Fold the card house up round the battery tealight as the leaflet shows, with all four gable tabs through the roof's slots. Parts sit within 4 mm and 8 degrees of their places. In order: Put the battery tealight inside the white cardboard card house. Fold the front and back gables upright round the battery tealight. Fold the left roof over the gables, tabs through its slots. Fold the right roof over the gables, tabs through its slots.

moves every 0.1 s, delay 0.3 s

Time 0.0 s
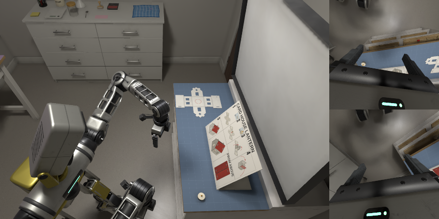C550 R486726312500600500536500593110e444683254 L501721395500600500536500593110e452676448

hold
B500500502
B500500506
B500500512
B500500519
B500500526
R500500501 L500500501 B500500532
B500500537
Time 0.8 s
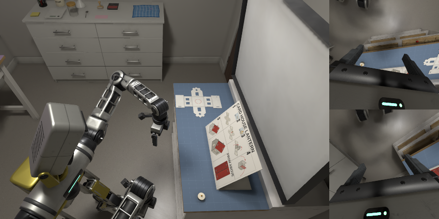C550 R487726314500600500534500594110e446683255 L499721398500600500534500594110e450676449

B500500542
B500500548
L499500500 B500500553
B499500558
B499500562
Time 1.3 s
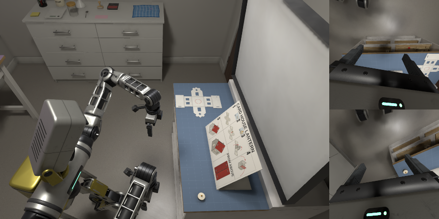C550 R489726328500600500520500598110e457683263 L490721413500600500520500598110e435676456

B500500566
L500500501 B500500570
R500500501 B500500573
B500500576
B500500578
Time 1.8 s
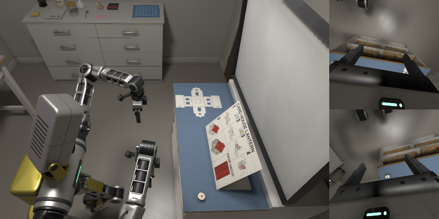C550 R489726352500600500497500600110e472683280 L470721435500600500497500600110e407676464

B500500580
B500500581
B499500583
B499500583
B500500583
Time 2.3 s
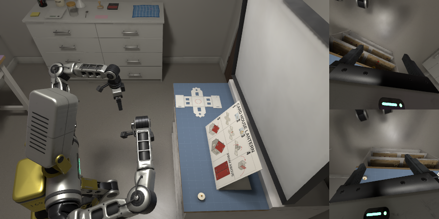C550 R481726382500600500467500594110e486683308 L437721455500600500467500594110e370677464

B500500583
B500500582
B500500580
B500500578
B499500576
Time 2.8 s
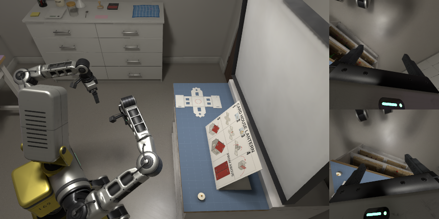C550 R463726409500600500439500579110e491683340 L398721465500600500439500579110e332677451

B499500573
B500500570
B500500566
B500500562
B500500558
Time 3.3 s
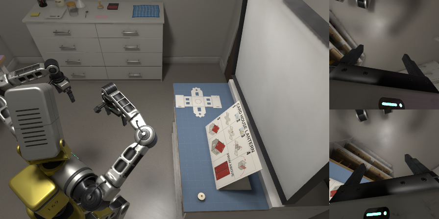C550 R439726427500600500418500558110e486683370 L361721462501600500418500558110e301677429

R501500500 B500500554
L501500500 B500500548
B500500543
B500500537
B500500531
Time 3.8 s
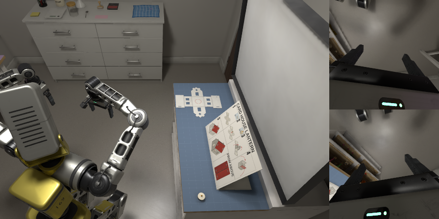C550 R418726436500600500407500538110e476683392 L334721452500600500407500538110e283677406

B500500525
B500500520
R501500500 B500500514
L501500501 B500500507
B501500502
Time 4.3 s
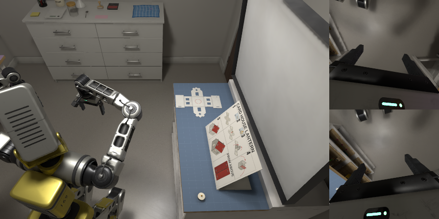C550 R406726439500600500403500526110e469683404 L321721445500600500403500526110e275676391

B506500500
B513500500
B520500501
B527500502
B534500502
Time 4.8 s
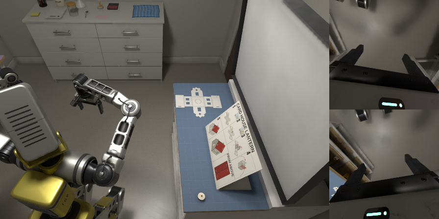C550 R405725441500600500403500524110e467683407 L320721445500600500403500524110e274676389

B540500502
B545500503
B550500504
B554500504
B558500503
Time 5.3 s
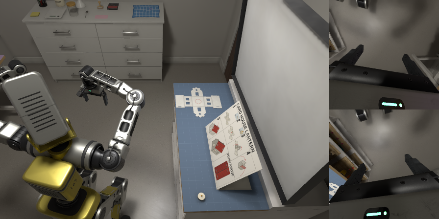C550 R408726459500600500403500523110e471683423 L323721462500600500403500523110e277676404

B562500503
B566501504
B568501505
B569500504
B570500504
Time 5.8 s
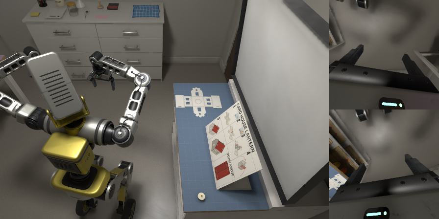C550 R414726490500600500402500522110e477683454 L329721492500600500402500522110e284676433

B571500504
B571500505
B569500505
B567501504
B565501504
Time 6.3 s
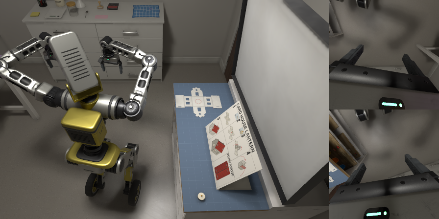C550 R421726529500600500402500520110e484683494 L335721530500600500402500520110e291676469

B563500504
B559500503
B555500503
B550500503
B545500503
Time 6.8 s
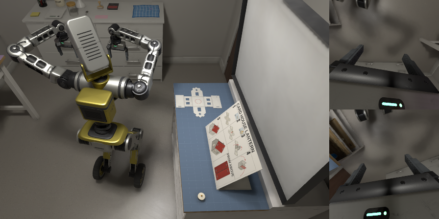C550 R426726565500600500402500519110e490683531 L341721564500600500402500519110e298676503

B539500503
B533500502
B527500501
B520500501
B513500501
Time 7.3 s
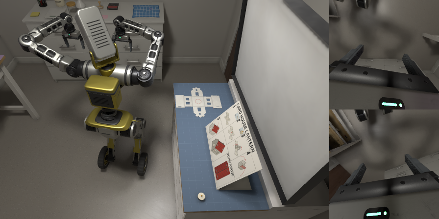C550 R430726590500600500402500518110e494683559 L344721588500600500402500517110e302676528

B507500501
B502500498
B500500493
B500500485
B500500478
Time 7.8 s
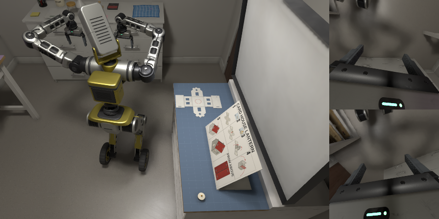C550 R431726598500600500401500517110e496683569 L346721596500600500401500517110e304676538

R501500500 B500500470
L501500500 B500500464
B500500457
B501500451
B501500445
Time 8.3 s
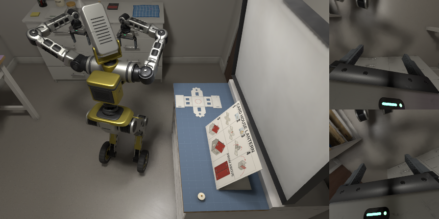C550 R439726597500600500403500525110e500683563 L354721602500600500403500525110e307676545

B500500440
B500500436
R501500499 B500500432
L501500501 B500500427
B500500424
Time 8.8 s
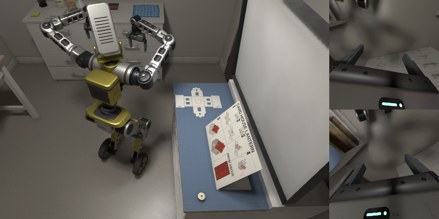C550 R459726591500600500411500545110e512683547 L377721614500600500411500545110e319676567

B500500422
B500500420
B500500419
B500500418
B500500418
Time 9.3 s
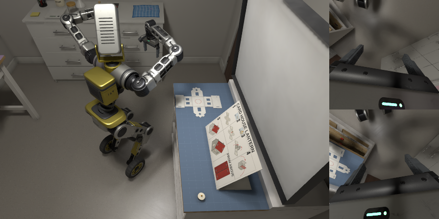C550 R485726576500600500427500568110e522683519 L413721622500600500427500568110e343675594

B501500419
B501500421
B500500424
B500500426
B500500429
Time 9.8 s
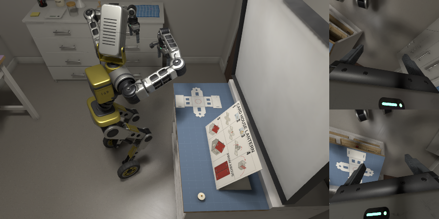C550 R506726553500600500452500588110e524683487 L452721619500600500452500588110e377675614

B500500433
B500500438
L499500500 B500500443
R500500501 B500500449
B500500455
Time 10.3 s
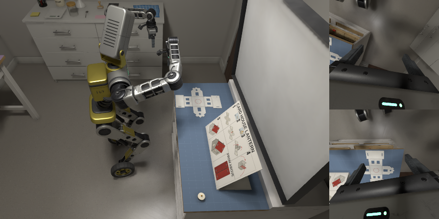C550 R518726530500600500476500597110e517683459 L481721607500600500475500597110e411675622

B500500461
B500500467
B500500474
L499500501 B500500482
R500500501 B500500490
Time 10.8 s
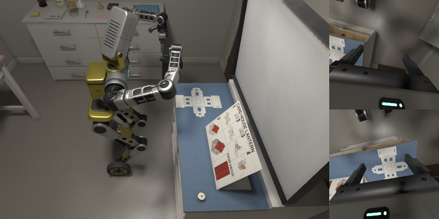C550 R522726510500600500496500600110e508683442 L502721593500600500496500600110e435676621

hold
hold
hold
hold
B501500501
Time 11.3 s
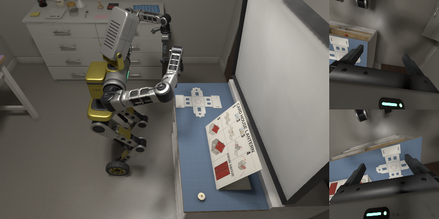C550 R523726506500600500500500600110e505683437 L506721589500600500500500600110e442676621

B504500506
B508500511
B507500510
hold
hold
hold
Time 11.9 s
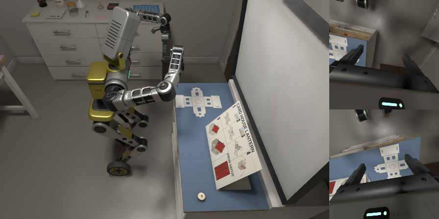C550 R525726508500600500498500600110e508683438 L507721591500600500498500600110e441676621

hold
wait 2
R500502500 L500502500
R500509500e500509500 L500509500e500509500
R500517500e500518500 L500517500e500518500
R500523500e500522500 L500523500e500522500
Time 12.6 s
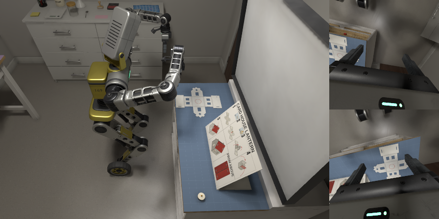C550 R525726508500600500498500600110e509683439 L506721592500600500498500600110e441676621

R500526500e501523499 L500526500e500523501
R500523500e501522500 L500523500e500522501
R501519500e500520500 L500519500e500520500
R500520500e500520500 L500520500e500520500
R500520500e500519500 L500519500e500519500
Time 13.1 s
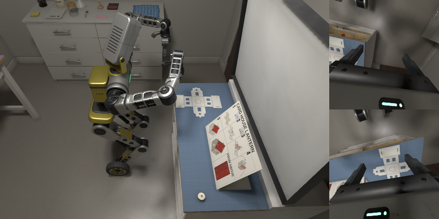C550 R525736508500600500498500600110e509692439 L506731592500600500498500600110e441685622

R500516500e499517500 L500516500e500517499
R500508500e499512501 L500509500e500512498
L500502500
hold
hold
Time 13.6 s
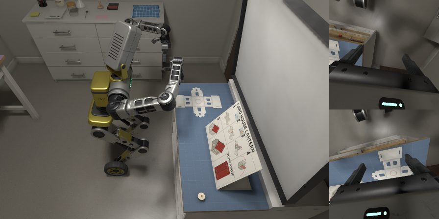C550 R525746508500600500498500600110e509703439 L506742592500600500498500600110e441696621

hold
R500501499 L500501502501501500500
R501500493501503500500 L498503509506503500500
R502500485503507500500 L496504519512506501500
R503500476505511501500 L494504531518510502500
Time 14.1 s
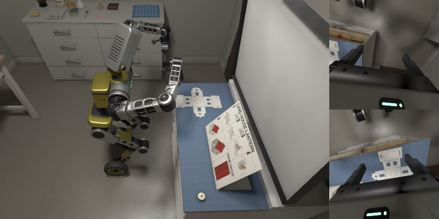C550 R525747508500600500498500600110e509704439 L506742592500600500498500600110e441697621

R505501469505514501500 L494503540524514502500e492495498
R506501464506517501500 L495498547529516502500e488488495
R506500461507519501500 L496491551533518502500e484480490
R506500459507519502500 L500485551534519501500e482482490
R506501459507519502500 L504481548532520499500e480492494
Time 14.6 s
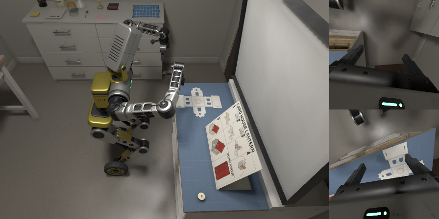C550 R526747498500600506514494599110e508706427 L504744605500596527513474596110e439697621

R506501459507519501500 L513485540527523495500
R506500459507519501500 L522492529519525491500
R507500458507519501500 L533506507507527488500
R507501458507519501500 L541519485496528486500
R507502459507519501500 L545524469492527487500
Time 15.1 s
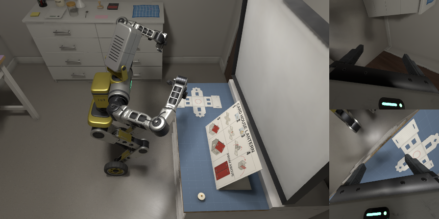C550 R530747476502598520548481586110e498711402 L506737631521566572541427555110e428692618

R508501459507519502500 L546522461492525489500
R508501458507519502500e469506476 L547518458494523490500
R507502458507519501500 L548513459498523490500
R507501459507519501500 L550507461503523489500
R508502458507519501500 L552502463506522487500
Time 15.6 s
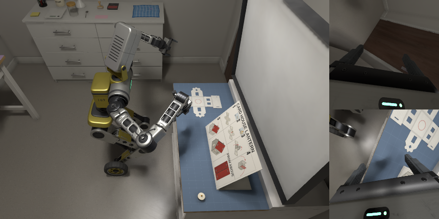C550 R534748453510594532576472559110e483717384 L528745623567556549544417535110e425704623

R508502458507519501500 L553498466510522484500
R507502458507519501500 L554493467514521482500
R507502458507519501500 L553491467518521480500
R508502457507519501500 L551491465521521479500
R508502457507519501500 L545493462524521480500
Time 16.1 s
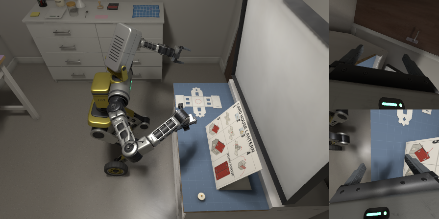C550 R538748429521590539592468523110e467722374 L555749602591536518535407510110e442734628

R508503457507519501460 L538496459526521481492
R508503457507520501460 L531499455527521482500
R508504457507519501468 L525504452528521483500
R508504457507519501500 L518508450528522484500
R507504457507519501500 L512513450527523485500
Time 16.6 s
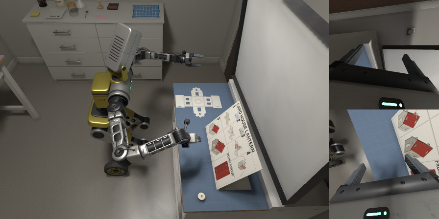C550 R542750405534584541594470484099e456725370 L581745582599500486495407463105e461756618

R507505457507519501500 L506517451527524486500
R508506457507519501500 L501521452527524487500
R508507457507520501500 L495524457526525489500
R507507457507520501500 L490527462526526490500
R507509457507519501500 L485529470525527491500
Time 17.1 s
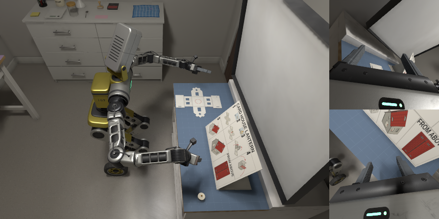C550 R547752381547580538582477447067e451726369 L590750555582491443448445435102e477756609

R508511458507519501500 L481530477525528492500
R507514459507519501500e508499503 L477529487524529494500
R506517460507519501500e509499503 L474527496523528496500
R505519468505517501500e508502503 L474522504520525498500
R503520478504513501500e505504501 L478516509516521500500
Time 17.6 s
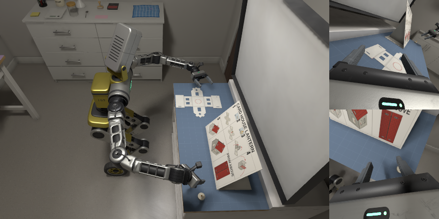C550 R551757357558576530556489418067e454727369 L584765536544515411412488455102e490751600

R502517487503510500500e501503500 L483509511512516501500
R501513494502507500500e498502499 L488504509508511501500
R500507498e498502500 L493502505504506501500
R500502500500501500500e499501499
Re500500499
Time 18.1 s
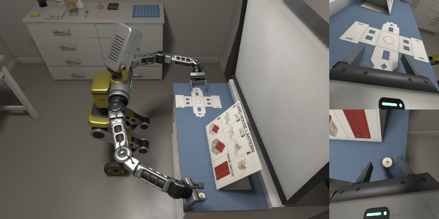C550 R553767342564574520531499405067e458728370 L572776539505545411400501495102e497743592

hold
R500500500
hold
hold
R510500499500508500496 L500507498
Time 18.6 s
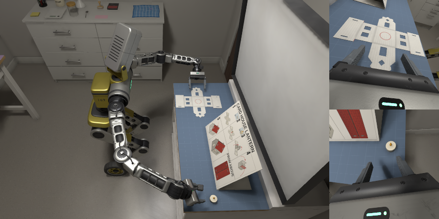C550 R553768342564574519528500404067e457728370 L570776540500548412400500500102e498742591

R520500497500516500500 L499513497
R524500498500518500500 L500514498
R523499497500518500500 L500510499
R523499497500518500500 L500506499
R522499497500519500500 L500504500
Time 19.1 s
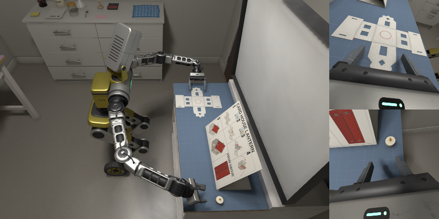C550 R558768341566574511516500401063e458728371 L570779539500548412400500500102e498744591

R522500497500519500500
R521500496500518500500
R518499497500515500500e520494510 L500502500501500500500
R513500498500512500500
R507500499500507499500
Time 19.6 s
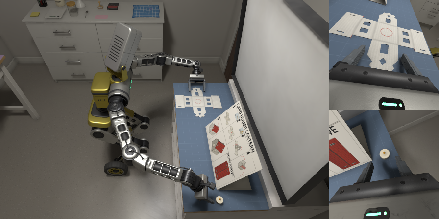C550 R569768340566575490485500401063e467727374 L570782539500548412400500500102e499745590

hold
R500500500
hold
R501501500
R505509499
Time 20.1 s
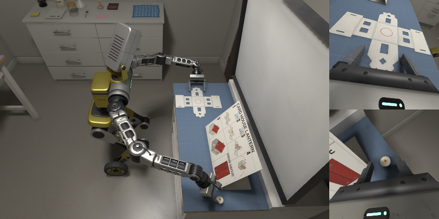C550 R576768339563574476464501407063e474726377 L570782539500548412400500500102e499745590

R508517498500500501500
R509521497
R508520497
R507518498
R506515498
R504512498
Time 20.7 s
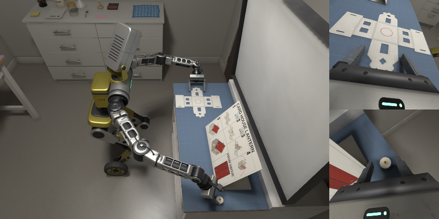C550 R579774338562575476464500407063e479728380 L570782539500548412400500500102e499745590

R502508499
hold
hold
hold
R500500499500500500472 L500502500500500500478
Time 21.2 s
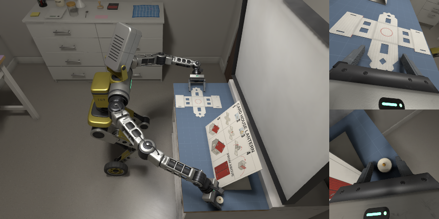C550 R582782337562575476464500407063e484732384 L570782539500548412400500500102e499745590

hold
hold
hold
R500496502500499500500 L499502501
R498488503500496500500 L497501502
R492480508499493500500 L494500504501499500500
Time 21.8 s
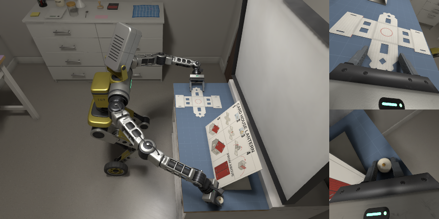C550 R581782337562575476464500407037e484733384 L570782539500548412400500500086e499745590

R486476519500490500500 L492500505501498500500
R480478530500487500500 L491500506500497500500
R479482541500485500500 L490500507500497500500
R481486548501484500500 L489500508500497500500
R484490551501483500500 L488500508500497500500
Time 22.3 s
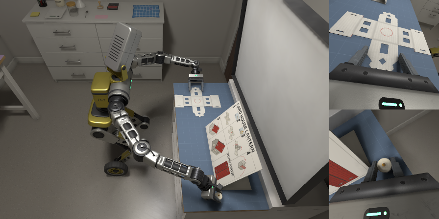C550 R578774341564574482474500404037e476729378 L568782540501549413400500498086e496745594

R487493553500483500500 L488500508500497500500
R490495554500484501500 L489500508500497500500
R492496555501484501500 L489500507500497500500
R494497555501483500500 L489500507500497500500
R494498555501483500500 L489500508500497500500
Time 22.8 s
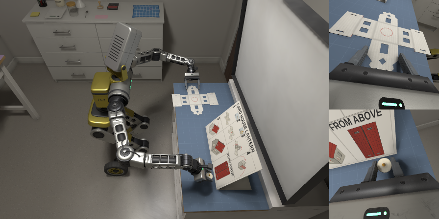C550 R568767367567574501503499400037e459727371 L562782544507549413400500492086e487745604

R495498555500484500500 L489500508499497500500
R496499555500484500500 L489500507500498500500
R497500555501484500500 L491500505500498500500
R497499554501484500500 L493501504500498500500
R498499554500484500500e519493507 L495500503e496500504
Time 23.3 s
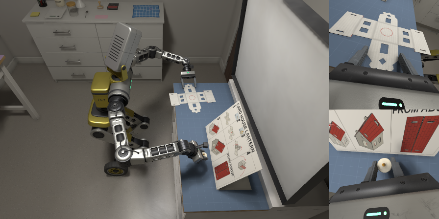C550 R564765397563574522533499406037e459727371 L556782548512548413401500486086e479745612

R498500554500484500500e522491509 L497500502500499500500e497500503
R499499553500484500500 L499500501e498499502
R498500554500484500500
R498500554500484500500
R498501553500484500500
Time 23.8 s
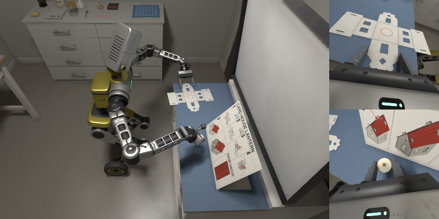C550 R563765427554574540560499420037e468725374 L552782550515548414401500483086e475744615

R498501553501484500500
R498500553501484500500
R498501552500484500500e530499526
R498501553500484500500e529499528
R498501553500485500500e528500531
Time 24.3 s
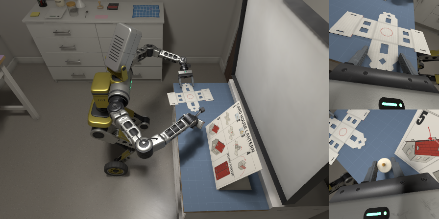C550 R562765457539574555582499443037e483725383 L552782551515549414402500483086e475744615

R498503552500485500500
R497503552500484500500
R496502552500484500500
R496504552500484500500
R496505551501484499500
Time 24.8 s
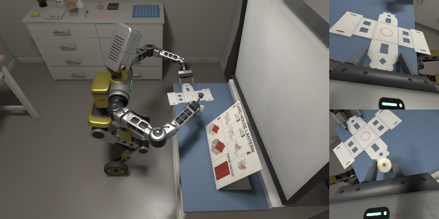C550 R561766484522575563594500467037e499726400 L552782551515549414402500483086e475744615

R495507551501485499500
R495507546500486500500
R494509538500488500500
R495509528500491499500
R497510517500494500500
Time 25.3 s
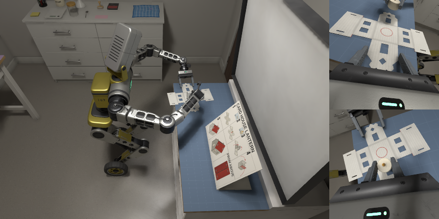C550 R558769515500574567600499500037e511730424 L552782551515549414402500483086e475744615

R499509508500496500500
hold
hold
R500500500
hold
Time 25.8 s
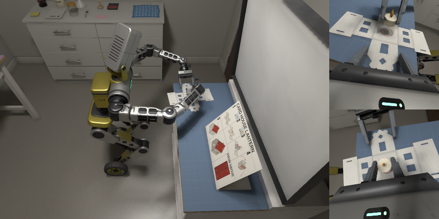C550 R556774529489575566599500517037e513734440 L552782551515549414402500483086e475744615

R500502500
R500507501
R500512501
R500513500
R500510500
R500508500
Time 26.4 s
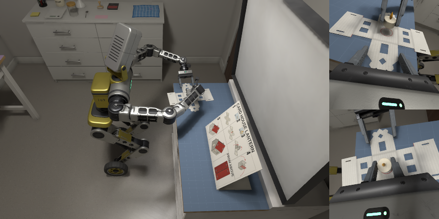C550 R556775529489575566599499517037e512734441 L552782551515549414402500483086e475744615

R500506500
R500504500
R500502500
hold
R500500500500500500519
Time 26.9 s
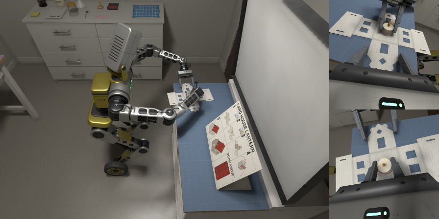C550 R556781529489575566599499517037e512737441 L552782551515549414402500483086e475744615

hold
hold
hold
R501497495502500500540
R502493487505500501540
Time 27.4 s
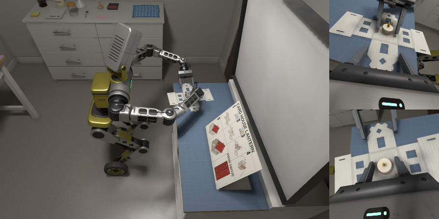C550 R556781529489575566599499517056e512738441 L552782551515549414402500483086e475744615

R504491478508500502516
R505491470510500502500
R506492466512500502500
R507494464512500502500
R506497467511500502500
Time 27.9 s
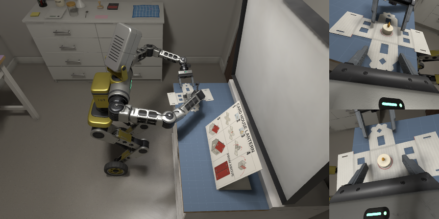C550 R557779524488570571599500517096e512739435 L552782551515549414402500483086e475744615

R504499473509500502500
R503500480507500501500
R503500486505500501500
R502500491503500501500
hold
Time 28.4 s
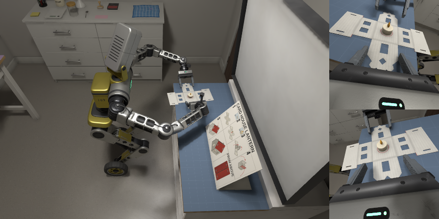C550 R560776507486554583599499517102e507746420 L552782551515549414402500483086e475744615

hold
hold
R500507501 L500501500
R500514502 L500502500
R499514502
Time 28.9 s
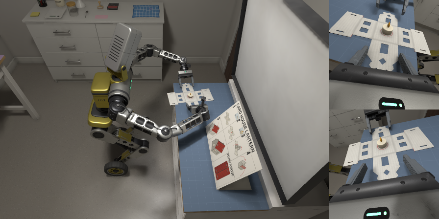C550 R561776502486549586599500516102e506748418 L552782551515549414402500483086e475744615

R499510502
R500507501e501499501
R500504500
R501501500
R501501500500500500478
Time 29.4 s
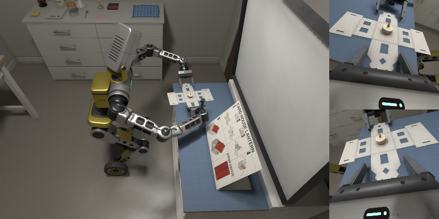C550 R560781503486549586599500516102e506750420 L552782551515548414402500483086e475744615

hold
hold
hold
R500501500
hold
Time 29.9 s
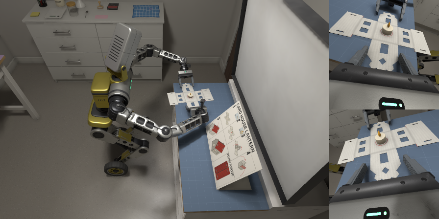C550 R560782503485548586599500517102e506750420 L552782551515548414402500483086e475744615

R500501500499500499500
R500499500495500499500 L500500499505500501500
R500497501490500498500 L500498499510500502500
R500494502485500497500 L500494498515500502500
R499492504482500497500 L500492497519501503500
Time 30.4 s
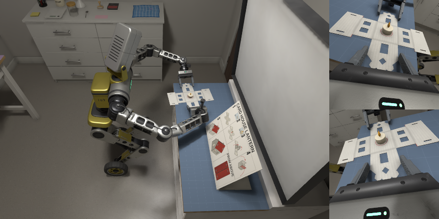C550 R561782503486550586599500517086e506750420 L552782551515549414402500483086e475744615

R499490505480500496500 L500491494520501504500
R499490507479499496500 L501491492521501504500
R499489510480499497500 L501490491520501504500
R498490511481499497500 L501490489519501504500
R497491511484500497500 L501491489516501503500
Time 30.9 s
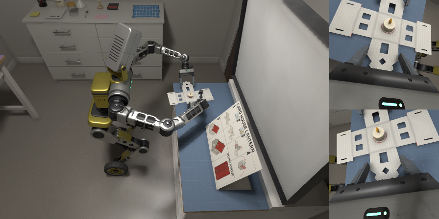C550 R560778503490576564599499516086e509737422 L552779550512576436402501482086e479735614

R497492511487500498500 L501492489513501502500
R498494510490499499500 L501495490510501502500
R498496508493500499500 L501496492507501501500
R498499506 L500498494503501501500
R499499504500500500524 L500500496500500501514
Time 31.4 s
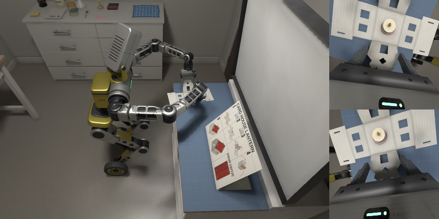C550 R560773508495593536599499517086e512724435 L553774546507593464402501482086e488726606

R499500503 L499500497499500500500
L499501498
hold
R500500500501501500500 L500500500499500501500
R501498501503506499500 L499497502496496505500
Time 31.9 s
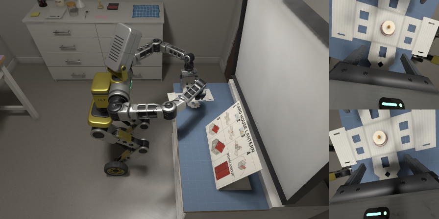C550 R559773509496595531599499517110e512722439 L553773544506595469402501483100e491724603

R502495501504514498500 L498493505493490510500
R503491500506523496500 L497490509490484515500
R503490498508530495500 L497489512487480519500
R503490495510532495500 L498490514486478521500
R503492493510532495500 L499492515486478522500
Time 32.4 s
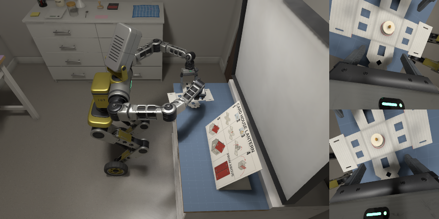C550 R560771510503593536600496501110e512721436 L552771545500592461404488473100e491724604

R503496491509533495500 L501494516486478521500e496504504
R503501489509533495500 L502495516486477521460
R503504489509533495500e495488492 L502497516486477521460
R502506491510533495500 L503500516486478521460
R502507493510533495500 L504502516485478521470
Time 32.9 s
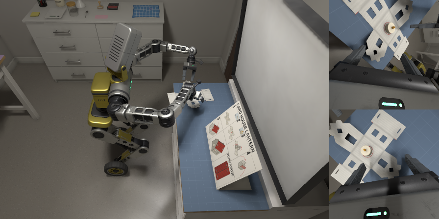C550 R562767506537584539581491442110e509715422 L552766554488575435436444447097e489727606

R502509493509532495500 L505503515486478521500
R502510495508528495500 L506507515487479520500
R501509498506523496500 L507510512488482517500
R500509499504513498500 L505512507493489510500
R500508501 L503512502498496503500
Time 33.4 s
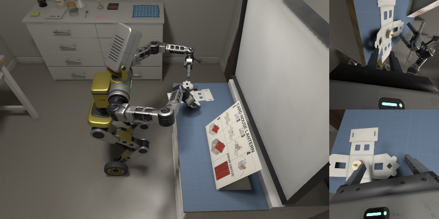C550 R563771501564573522533499406110e508713421 L554767562495550414490414451030e485733609

R500506500500501500500 L502510499
R500504501 L501507498
hold
L500501499
hold
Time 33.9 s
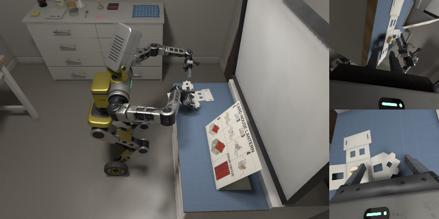C550 R563775501569571514517503401110e510717425 L556773565502542409507409458030e484738609

hold
R500501503e500496503 L501503493499500500500
R500502505 L501506487498500500500
R500501505 L501507487
R500500504 L501505489
R500500503 L500503492
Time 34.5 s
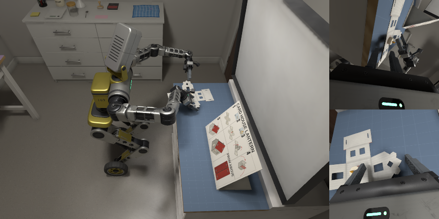C550 R563776502569571514517503402110e510717426 L556774562502541409507409459030e484739609

R500500502 L500502495500499500470
L500501497
R499500501
L500501500
L500501500501500500500
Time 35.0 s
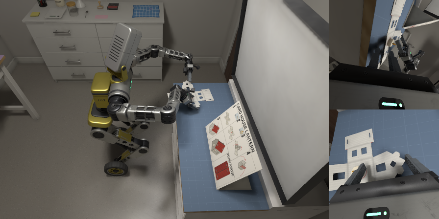C550 R563776504569571514517503401110e511717428 L557776558502540409507409460009e485741608

R500498501 L500498499505500501500
R500494503 L501494497511500502500
R499490505 L501491494516500503500
R499489507 L501490492520500504500
R499487509 L501489489523500504500
R498486512 L502489487524501505500
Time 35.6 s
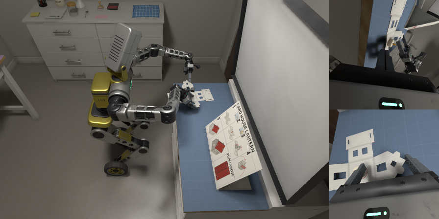C550 R563775505569571514517503401110e511717429 L557775557502547412508412453001e485738609

R497485514502499501500 L502490485525501505500e517469481
R497484517505498501500 L502491484525500505500
R496486519507496501500 L502493483525500505500
R495487520507495502500 L502495483524500505500
R494488519507495502500 L502497483523500505500
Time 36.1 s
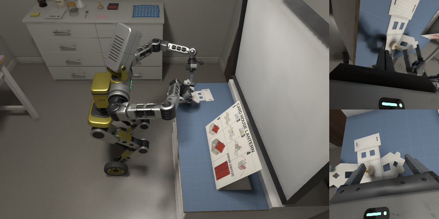C550 R562767510569571514517504401110e511713432 L558768551497580440514441420001e490723604

R494489520507495501500 L502498484522500504500
R495493520505495501500 L502500486518501504500
R495496519502496501500e500496510 L502501489514501503500
R496498517501497500500 L501502492509500502500
R497500513500499499500 L500502495505500501500
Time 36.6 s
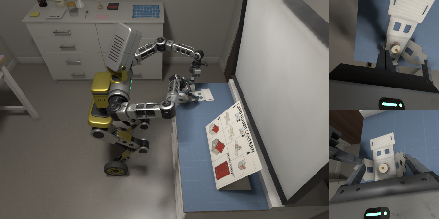C550 R558760520565570529525516404110e511713434 L559764543490598482518484403001e501711586

R498507505495502499500 L500502497502500501500
R498514497491504497500
R500520495491506495500
R503525497493508493496
R507527499495507491500
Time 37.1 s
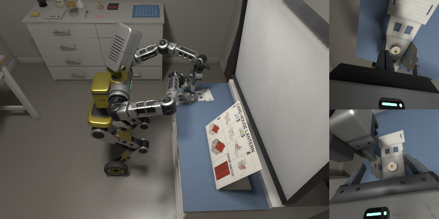C550 R556760528565570530528515405110e511712441 L560764539487599499518501402001e504709575

R508527500497504490500
R509525501499502491500
R510523502500500493500
R508517502
R507511501501500499500
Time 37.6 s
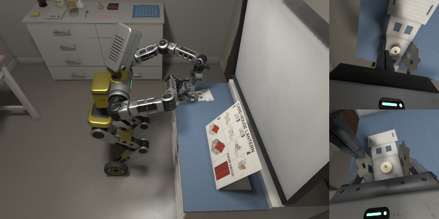C550 R558773526577563514517500402106e512717450 L560764539487599499518501402001e504709575

R504506500
R501504500 L500502500499500501523
hold
hold
hold
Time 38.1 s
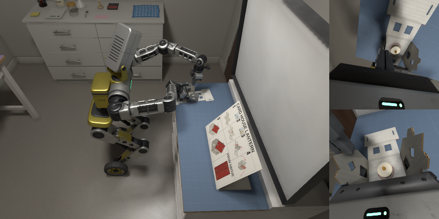C550 R562781527581557514517500401106e512723453 L560764539487599499518501402001e504709575

R500500500500500500496 L501499500
L507496502500501499500
L514493504499503497500
L524492509495510488500
R500499500 L531492513491519479500
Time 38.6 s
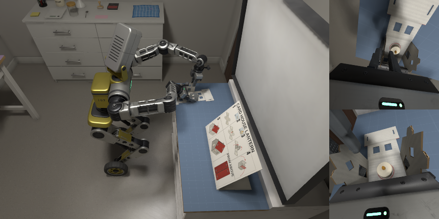C550 R562782527581557514517500401102e512724453 L560764539486599498518501402024e505709575

R500497500 L533496518489523474500
R500493500e499491502 L532502519488523473476
R500489500e499489501 L530508518488523473500
R500485500e500492497 L528512517488523472500
R501483500e500492497 L525517514488523472500
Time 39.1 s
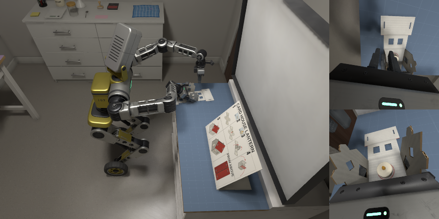C550 R562781527581557514517500401102e512723453 L573761545512598487491488401024e502710583

R500484500e499490498 L523520511488523473500
R500485500 L520522507489522474500
R500486500 L518522504490521475500
R500489500 L514521501491518478500
R501493500 L510521497493514483500
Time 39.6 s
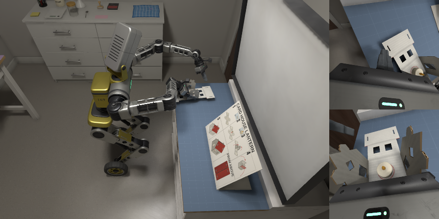C550 R562773527581557514517500401102e511718452 L588768553545576453442485420000e494725599

R500496500 L506517495496509489500
L503512495
L501507497
hold
hold
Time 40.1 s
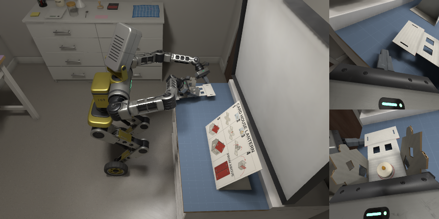C550 R563768527581557514517500401102e511715451 L595779553550550429418499442000e496744594

hold
L502499491
L503499483
L503499478
L504499478
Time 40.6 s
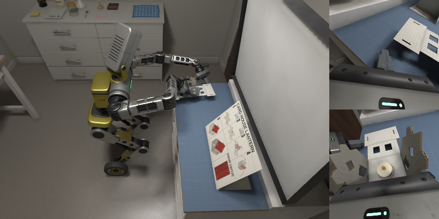C550 R562768527581557514517500401102e511715451 L595781552550550429418500442000e496745593

L503499481
L502499487
R500502500 L501498494
R500505500 L500496498500501500500
R500509500 L498497500502502501500
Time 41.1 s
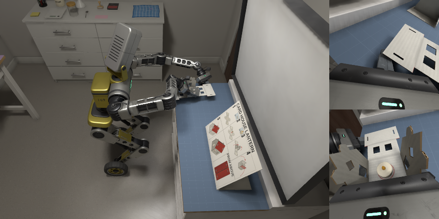C550 R562768527581557514517500401102e511715451 L597780541550550429418500443000e499745590

R500513500 L495499500503504502500
R500518500 L492501499504506503500
R500521500 L491502498504506503500
R500520500500500500497 L489501497504507502500
R500516500500500500509 L486498497504507502500
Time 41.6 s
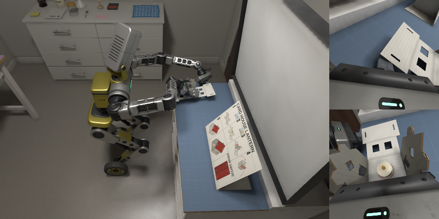C550 R562772527581557514517500401102e511717451 L596779540547553429416500445000e500744589

R500510500 L484494498504508502500
R500506500 L484492498503508502500
L491495499502505501500
R500502500500500501490 L497498499
hold
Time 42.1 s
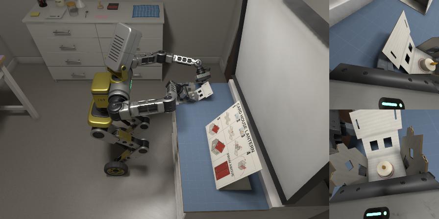C550 R563781527581557514517500401102e512723453 L589778539533560428409500459000e499741590

hold
hold
hold
L494497499502503501500
L486493498504507502500
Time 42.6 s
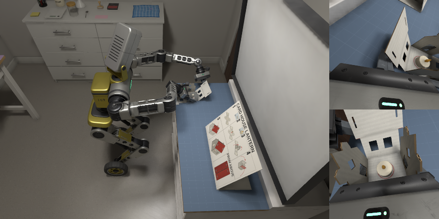C550 R563782527581558513517500401101e512723453 L587777539531562427408500461000e499740591

L481492496506510502500
L478492495507513502500
L477490492507515502500
L477488490507515502500
L480482489506513501500
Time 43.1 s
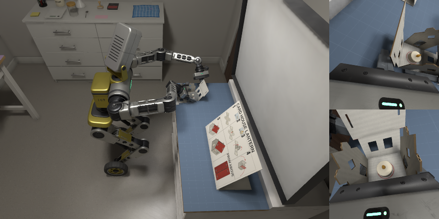C550 R563782527580558513517500401101e512723453 L581774538521567429404500472000e499737592

R500500500 L484477491505510500500e502482499
L487477493504508500500
L489480494503506501500
L491486494
L492492494
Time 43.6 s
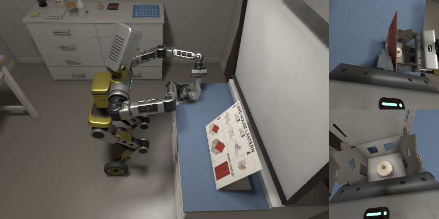C550 R563782527580558514517499401101e512723453 L570765533503575434400501496000e500730592

L493497495
L494501496
L495503498
R501501500500500500500 L496504498
L497504498
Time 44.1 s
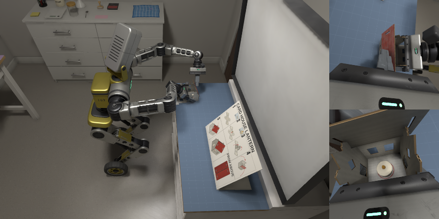C550 R562782527581558514517500401101e512723453 L566760530501577436400500499000e499726592

hold
hold
L501501499
L505500501
L509502504
L512509507500499500500
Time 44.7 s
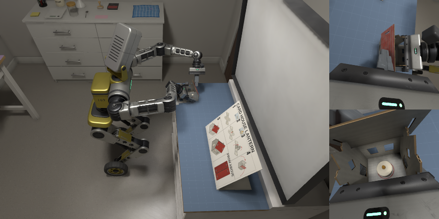C550 R562782527581558514517499401101e512723453 L565760530501576435400501499000e498726594

L516524510497494500500
L520536512494488500500
L522531513493485499500
L523518511493484498500
L524510509493485498500
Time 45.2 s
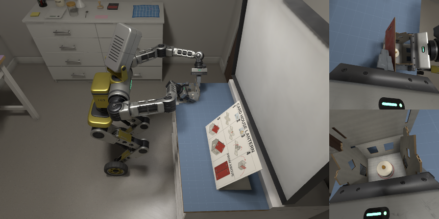C550 R562782527580558513517499401101e512723453 L570764533503575434400500496000e500729591

R500500500500500500510 L523508507493487498500
R500500500500500500506 L519507504495490498500
L513506502496492498500
L507503501
R500500501500500500497
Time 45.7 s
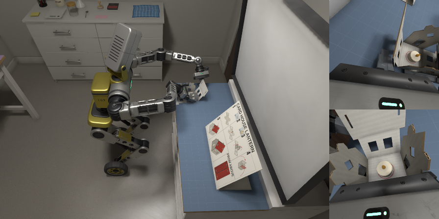C550 R562782527580558513517499401110e512723453 L583775538523565428405500469000e499737592

hold
hold
hold
hold
R500500500500500500506
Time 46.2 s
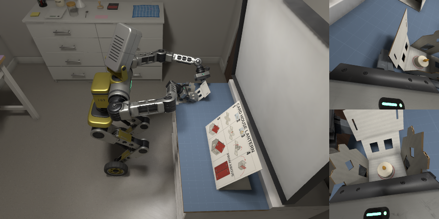C550 R563782527581558513517499401104e512724453 L586777539529562428407500462000e499739591

hold
hold
hold
R500500500500500500496
hold
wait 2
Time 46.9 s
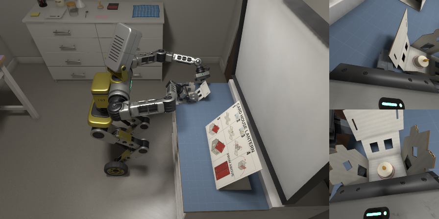C550 R563782527581558513517499401110e512724453 L586777539529562428407500462000e499739591

R500500500500500500496
hold
R500500500500500500497
hold
hold
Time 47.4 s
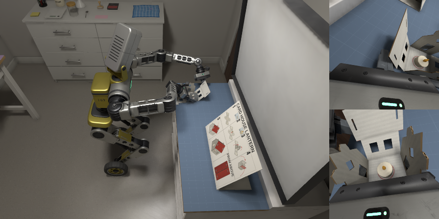C550 R563782527581558513517499401102e512724453 L586777539529562428407500462000e499739591

hold
R500500500500500500505
hold
hold
hold
R500500500500500500496
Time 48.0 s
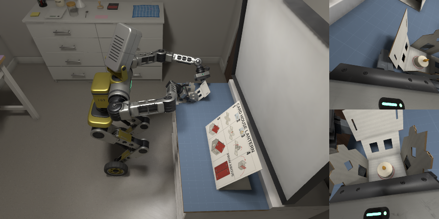C550 R563782527581558513517499401107e512724453 L586777539529562428407500462000e499739591

hold
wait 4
L495498499501503501500
L489495498503506501500
L483492497505509501500
L479491495506512502500
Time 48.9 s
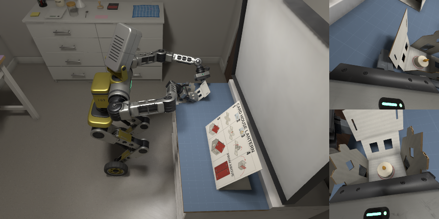C550 R563782527581558513517499401103e512724453 L586777539529562428407500462000e499739591

L477490492507514502500
L477488489508515502500
L480482489507513501500
L484476491505510500500
Re500500501 L487476493504508500500e502482498
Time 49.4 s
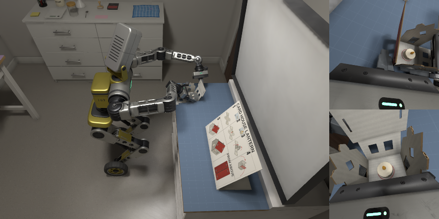C550 R563782527581558513517499401103e512724453 L577773536514570430402500481000e499735592

L490480494503506501500
L491487494
L491493494500501500500
L493498496
L495501497
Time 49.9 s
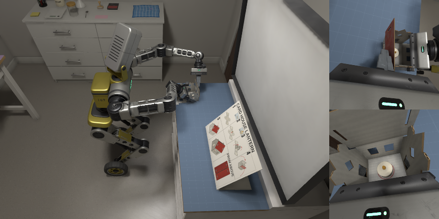C550 R563782527581558513517499401103e512723453 L568761532501577436400500499000e500726591

L496503497
L496503498
L496503498
hold
L498503498
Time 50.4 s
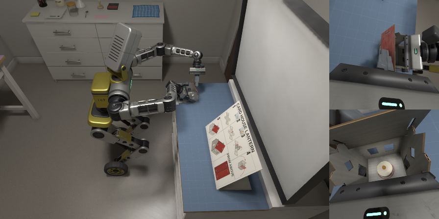C550 R562782527581558513517499401103e512723453 L565760530501577436400501499000e499726593

hold
R502500500500500500504
L501501499
L505500501
L509502504
L511508507
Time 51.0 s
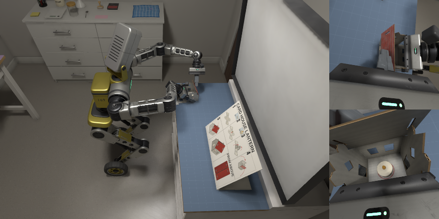C550 R562782527581557514517499401107e512723453 L565760530501577436400501499000e498726594

R500501500 L513523509498495500500
L514533508496491500500
L509524506497494500500
L503508502499498500500
hold
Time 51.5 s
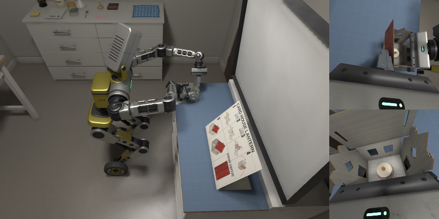C550 R563782527581557514517499401107e512723453 L570764532502576435400500497000e500728591

R500500500500500500495
hold
hold
hold
hold
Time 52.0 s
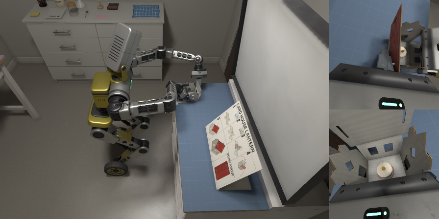C550 R562782527581558514517499401102e512723453 L572771534506574433400500491000e500732592

hold
L496489497501503500500
L492479494502505500500
L491476493502506500500
L491480495503506500500
L492486496
L494493496
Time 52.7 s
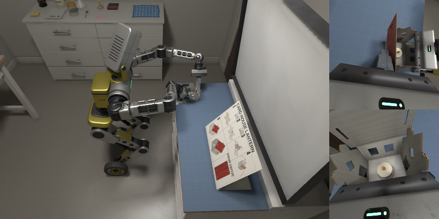C550 R562782527581558514517499401102e512723453 L570765532503575434400500496000e500729591

L497497498
hold
hold
hold
L498501498
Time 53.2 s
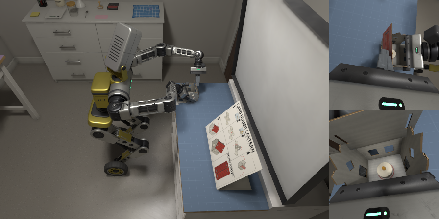C550 R562782527581557514517499401102e512723453 L567759531500577436400500500000e500726591

L496502497
L496502498
L497502498
L497502498
L497502499
L497503499
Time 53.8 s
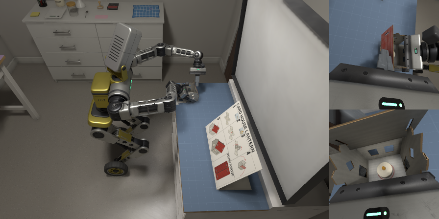C550 R562782527581557514517499401102e512723453 L566760530500577436400500500000e499726592

hold
hold
L499501500
hold
hold
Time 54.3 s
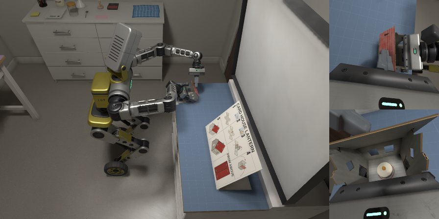C550 R562782527581558514517499401102e512723453 L564761529500577436400500500000e499727593

hold
L499502500
L498503499
L497504499
L497504499
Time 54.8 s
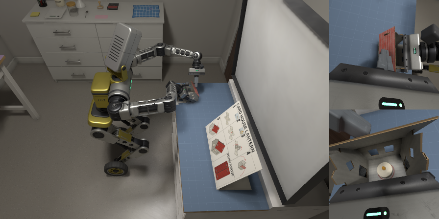C550 R562782527581558514517499401102e512723453 L564761529500577436400500500000e499727594

L497504499
L498504500
L498504500500501501500
hold
hold
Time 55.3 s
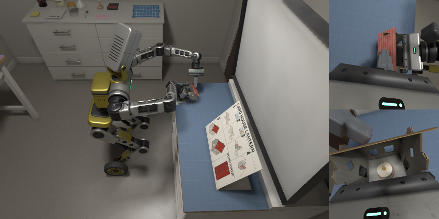C550 R562782527581558514517499401102e512723453 L563762529501577436400501500000e498727595

L500502500
R501500500500500500508 L501501500
hold
L500501500
hold
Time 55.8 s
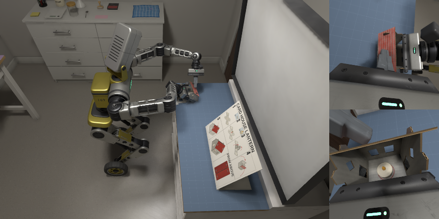C550 R562782527581557514517499401102e512723453 L563762529500576435400500501000e498727595

R499500500
R489498498e500495498
R477496496500500501500e500492496
R465495494500500503500e500491494
R456495492499500504500e499489496
R452495492499500505500
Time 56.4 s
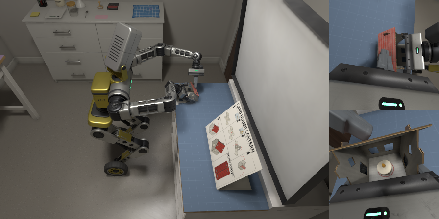C550 R560781527581557514517499401110e512723452 L563762529499576436400500501000e498727594

R451497492499501506500
R451498491499501506500
R451500492498500505460e499498507
R451505492498500505460e499500511
R453510492499501506460e499504512
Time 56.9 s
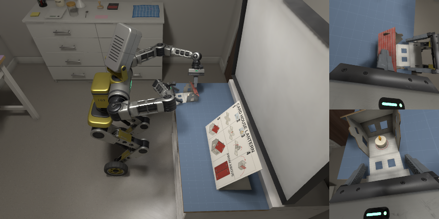C550 R534778522576564513517500401110e512718450 L563762529499576436400500501000e498727594

R466520494499501504460e500513512 Le500497501
R483527497499500502465e500517511
R505524501
R520516504
R516501503
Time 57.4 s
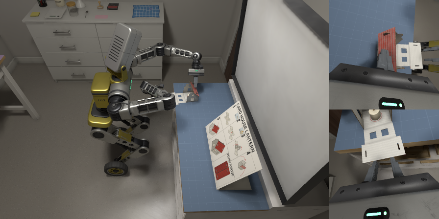C550 R512784518570570511517499401030e511720455 L563762529499576436400500501000e498727594

R506485501
R503476500
R505472501
R509469502
R514467502
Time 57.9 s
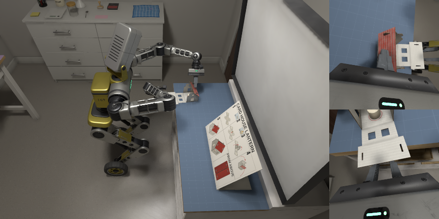C550 R517785519570571511517499401030e512722454 L563762529499576436400500501000e498726594

R519469503e498481488
R523472504e497483491
R526476505
R528480505
R529486505
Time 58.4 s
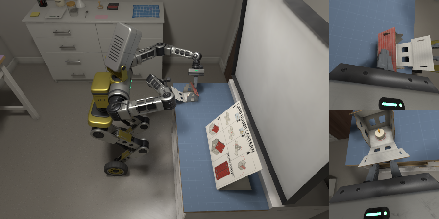C550 R525769520570571511517499401030e511713449 L563762529499576436400500501000e498726594

R529490505
R528495504
R525499504
R519502503
R514504502
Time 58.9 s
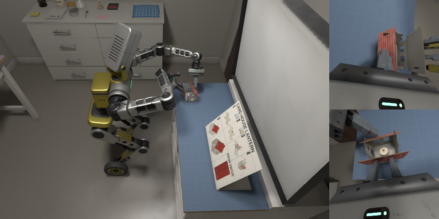C550 R540760523570571511517499401030e510709446 L563762529499576436400500501000e498726594

R510505502
R507505502
R505504501
R504503501
hold
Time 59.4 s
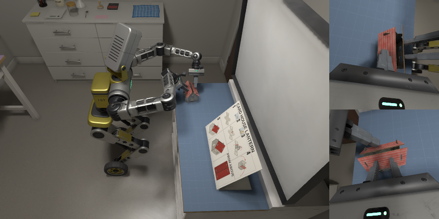C550 R549761524570571511517499401030e511711447 L563762529499577436400500501000e498726594

R501501500
hold
hold
R502502500
R503503500
R503503500
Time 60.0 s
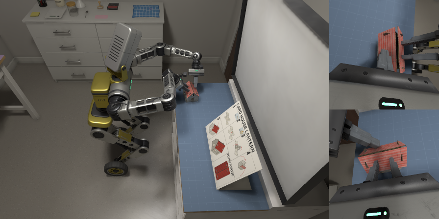C550 R550762525570571511517499401030e511712447 L563762529499577436400500501000e498726594

R503504500
R503504500
R503504500
hold
R503505500
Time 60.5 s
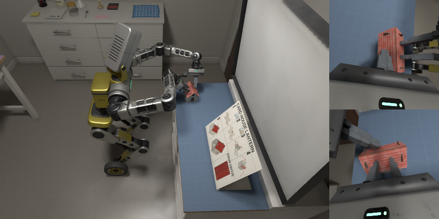C550 R551763525570570512517499401030e511713447 L563762529500577436400500501000e498726594

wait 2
R498499499 L505494501
R491492498 L509487505
R484481496e497486495 L511477512
R479474494500500500540e495480494 L510472518500500500540
R478471493500500501540 L507472523500500500540
R479471492500500501540 L503474526500500500540
R483475493500500500540 L501479524500500500540
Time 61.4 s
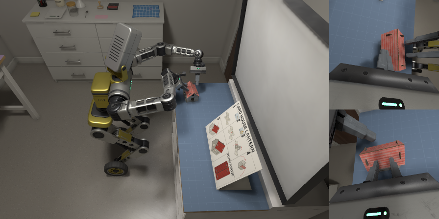C550 R547759524570571512517499401030e510710446 L566756532499577436400500501000e500724592

R488482494 L500485519500500500540
R494491497 L500493510500500500529
R498497500 L500498503
L500500500
R500500500
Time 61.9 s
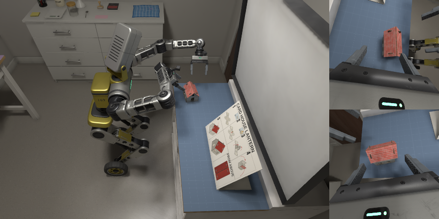C550 R537745520570571512517500401110e508701442 L568744544499576436400500501092e499718591

hold
hold
hold
hold
hold
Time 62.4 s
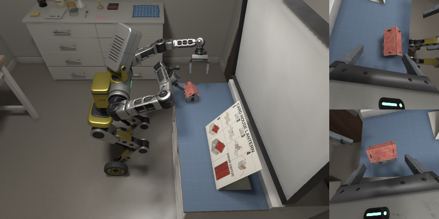C550 R537744520570571512517499401110e508701442 L568743545499576436400500501110e499718591

hold
hold
hold
hold
hold
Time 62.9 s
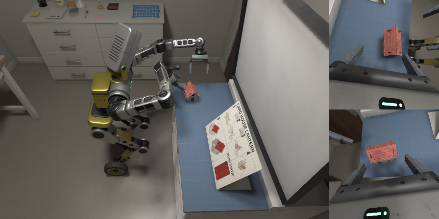C550 R537744520570571512517499401110e508701442 L568743545499576436400500501110e499718591

done
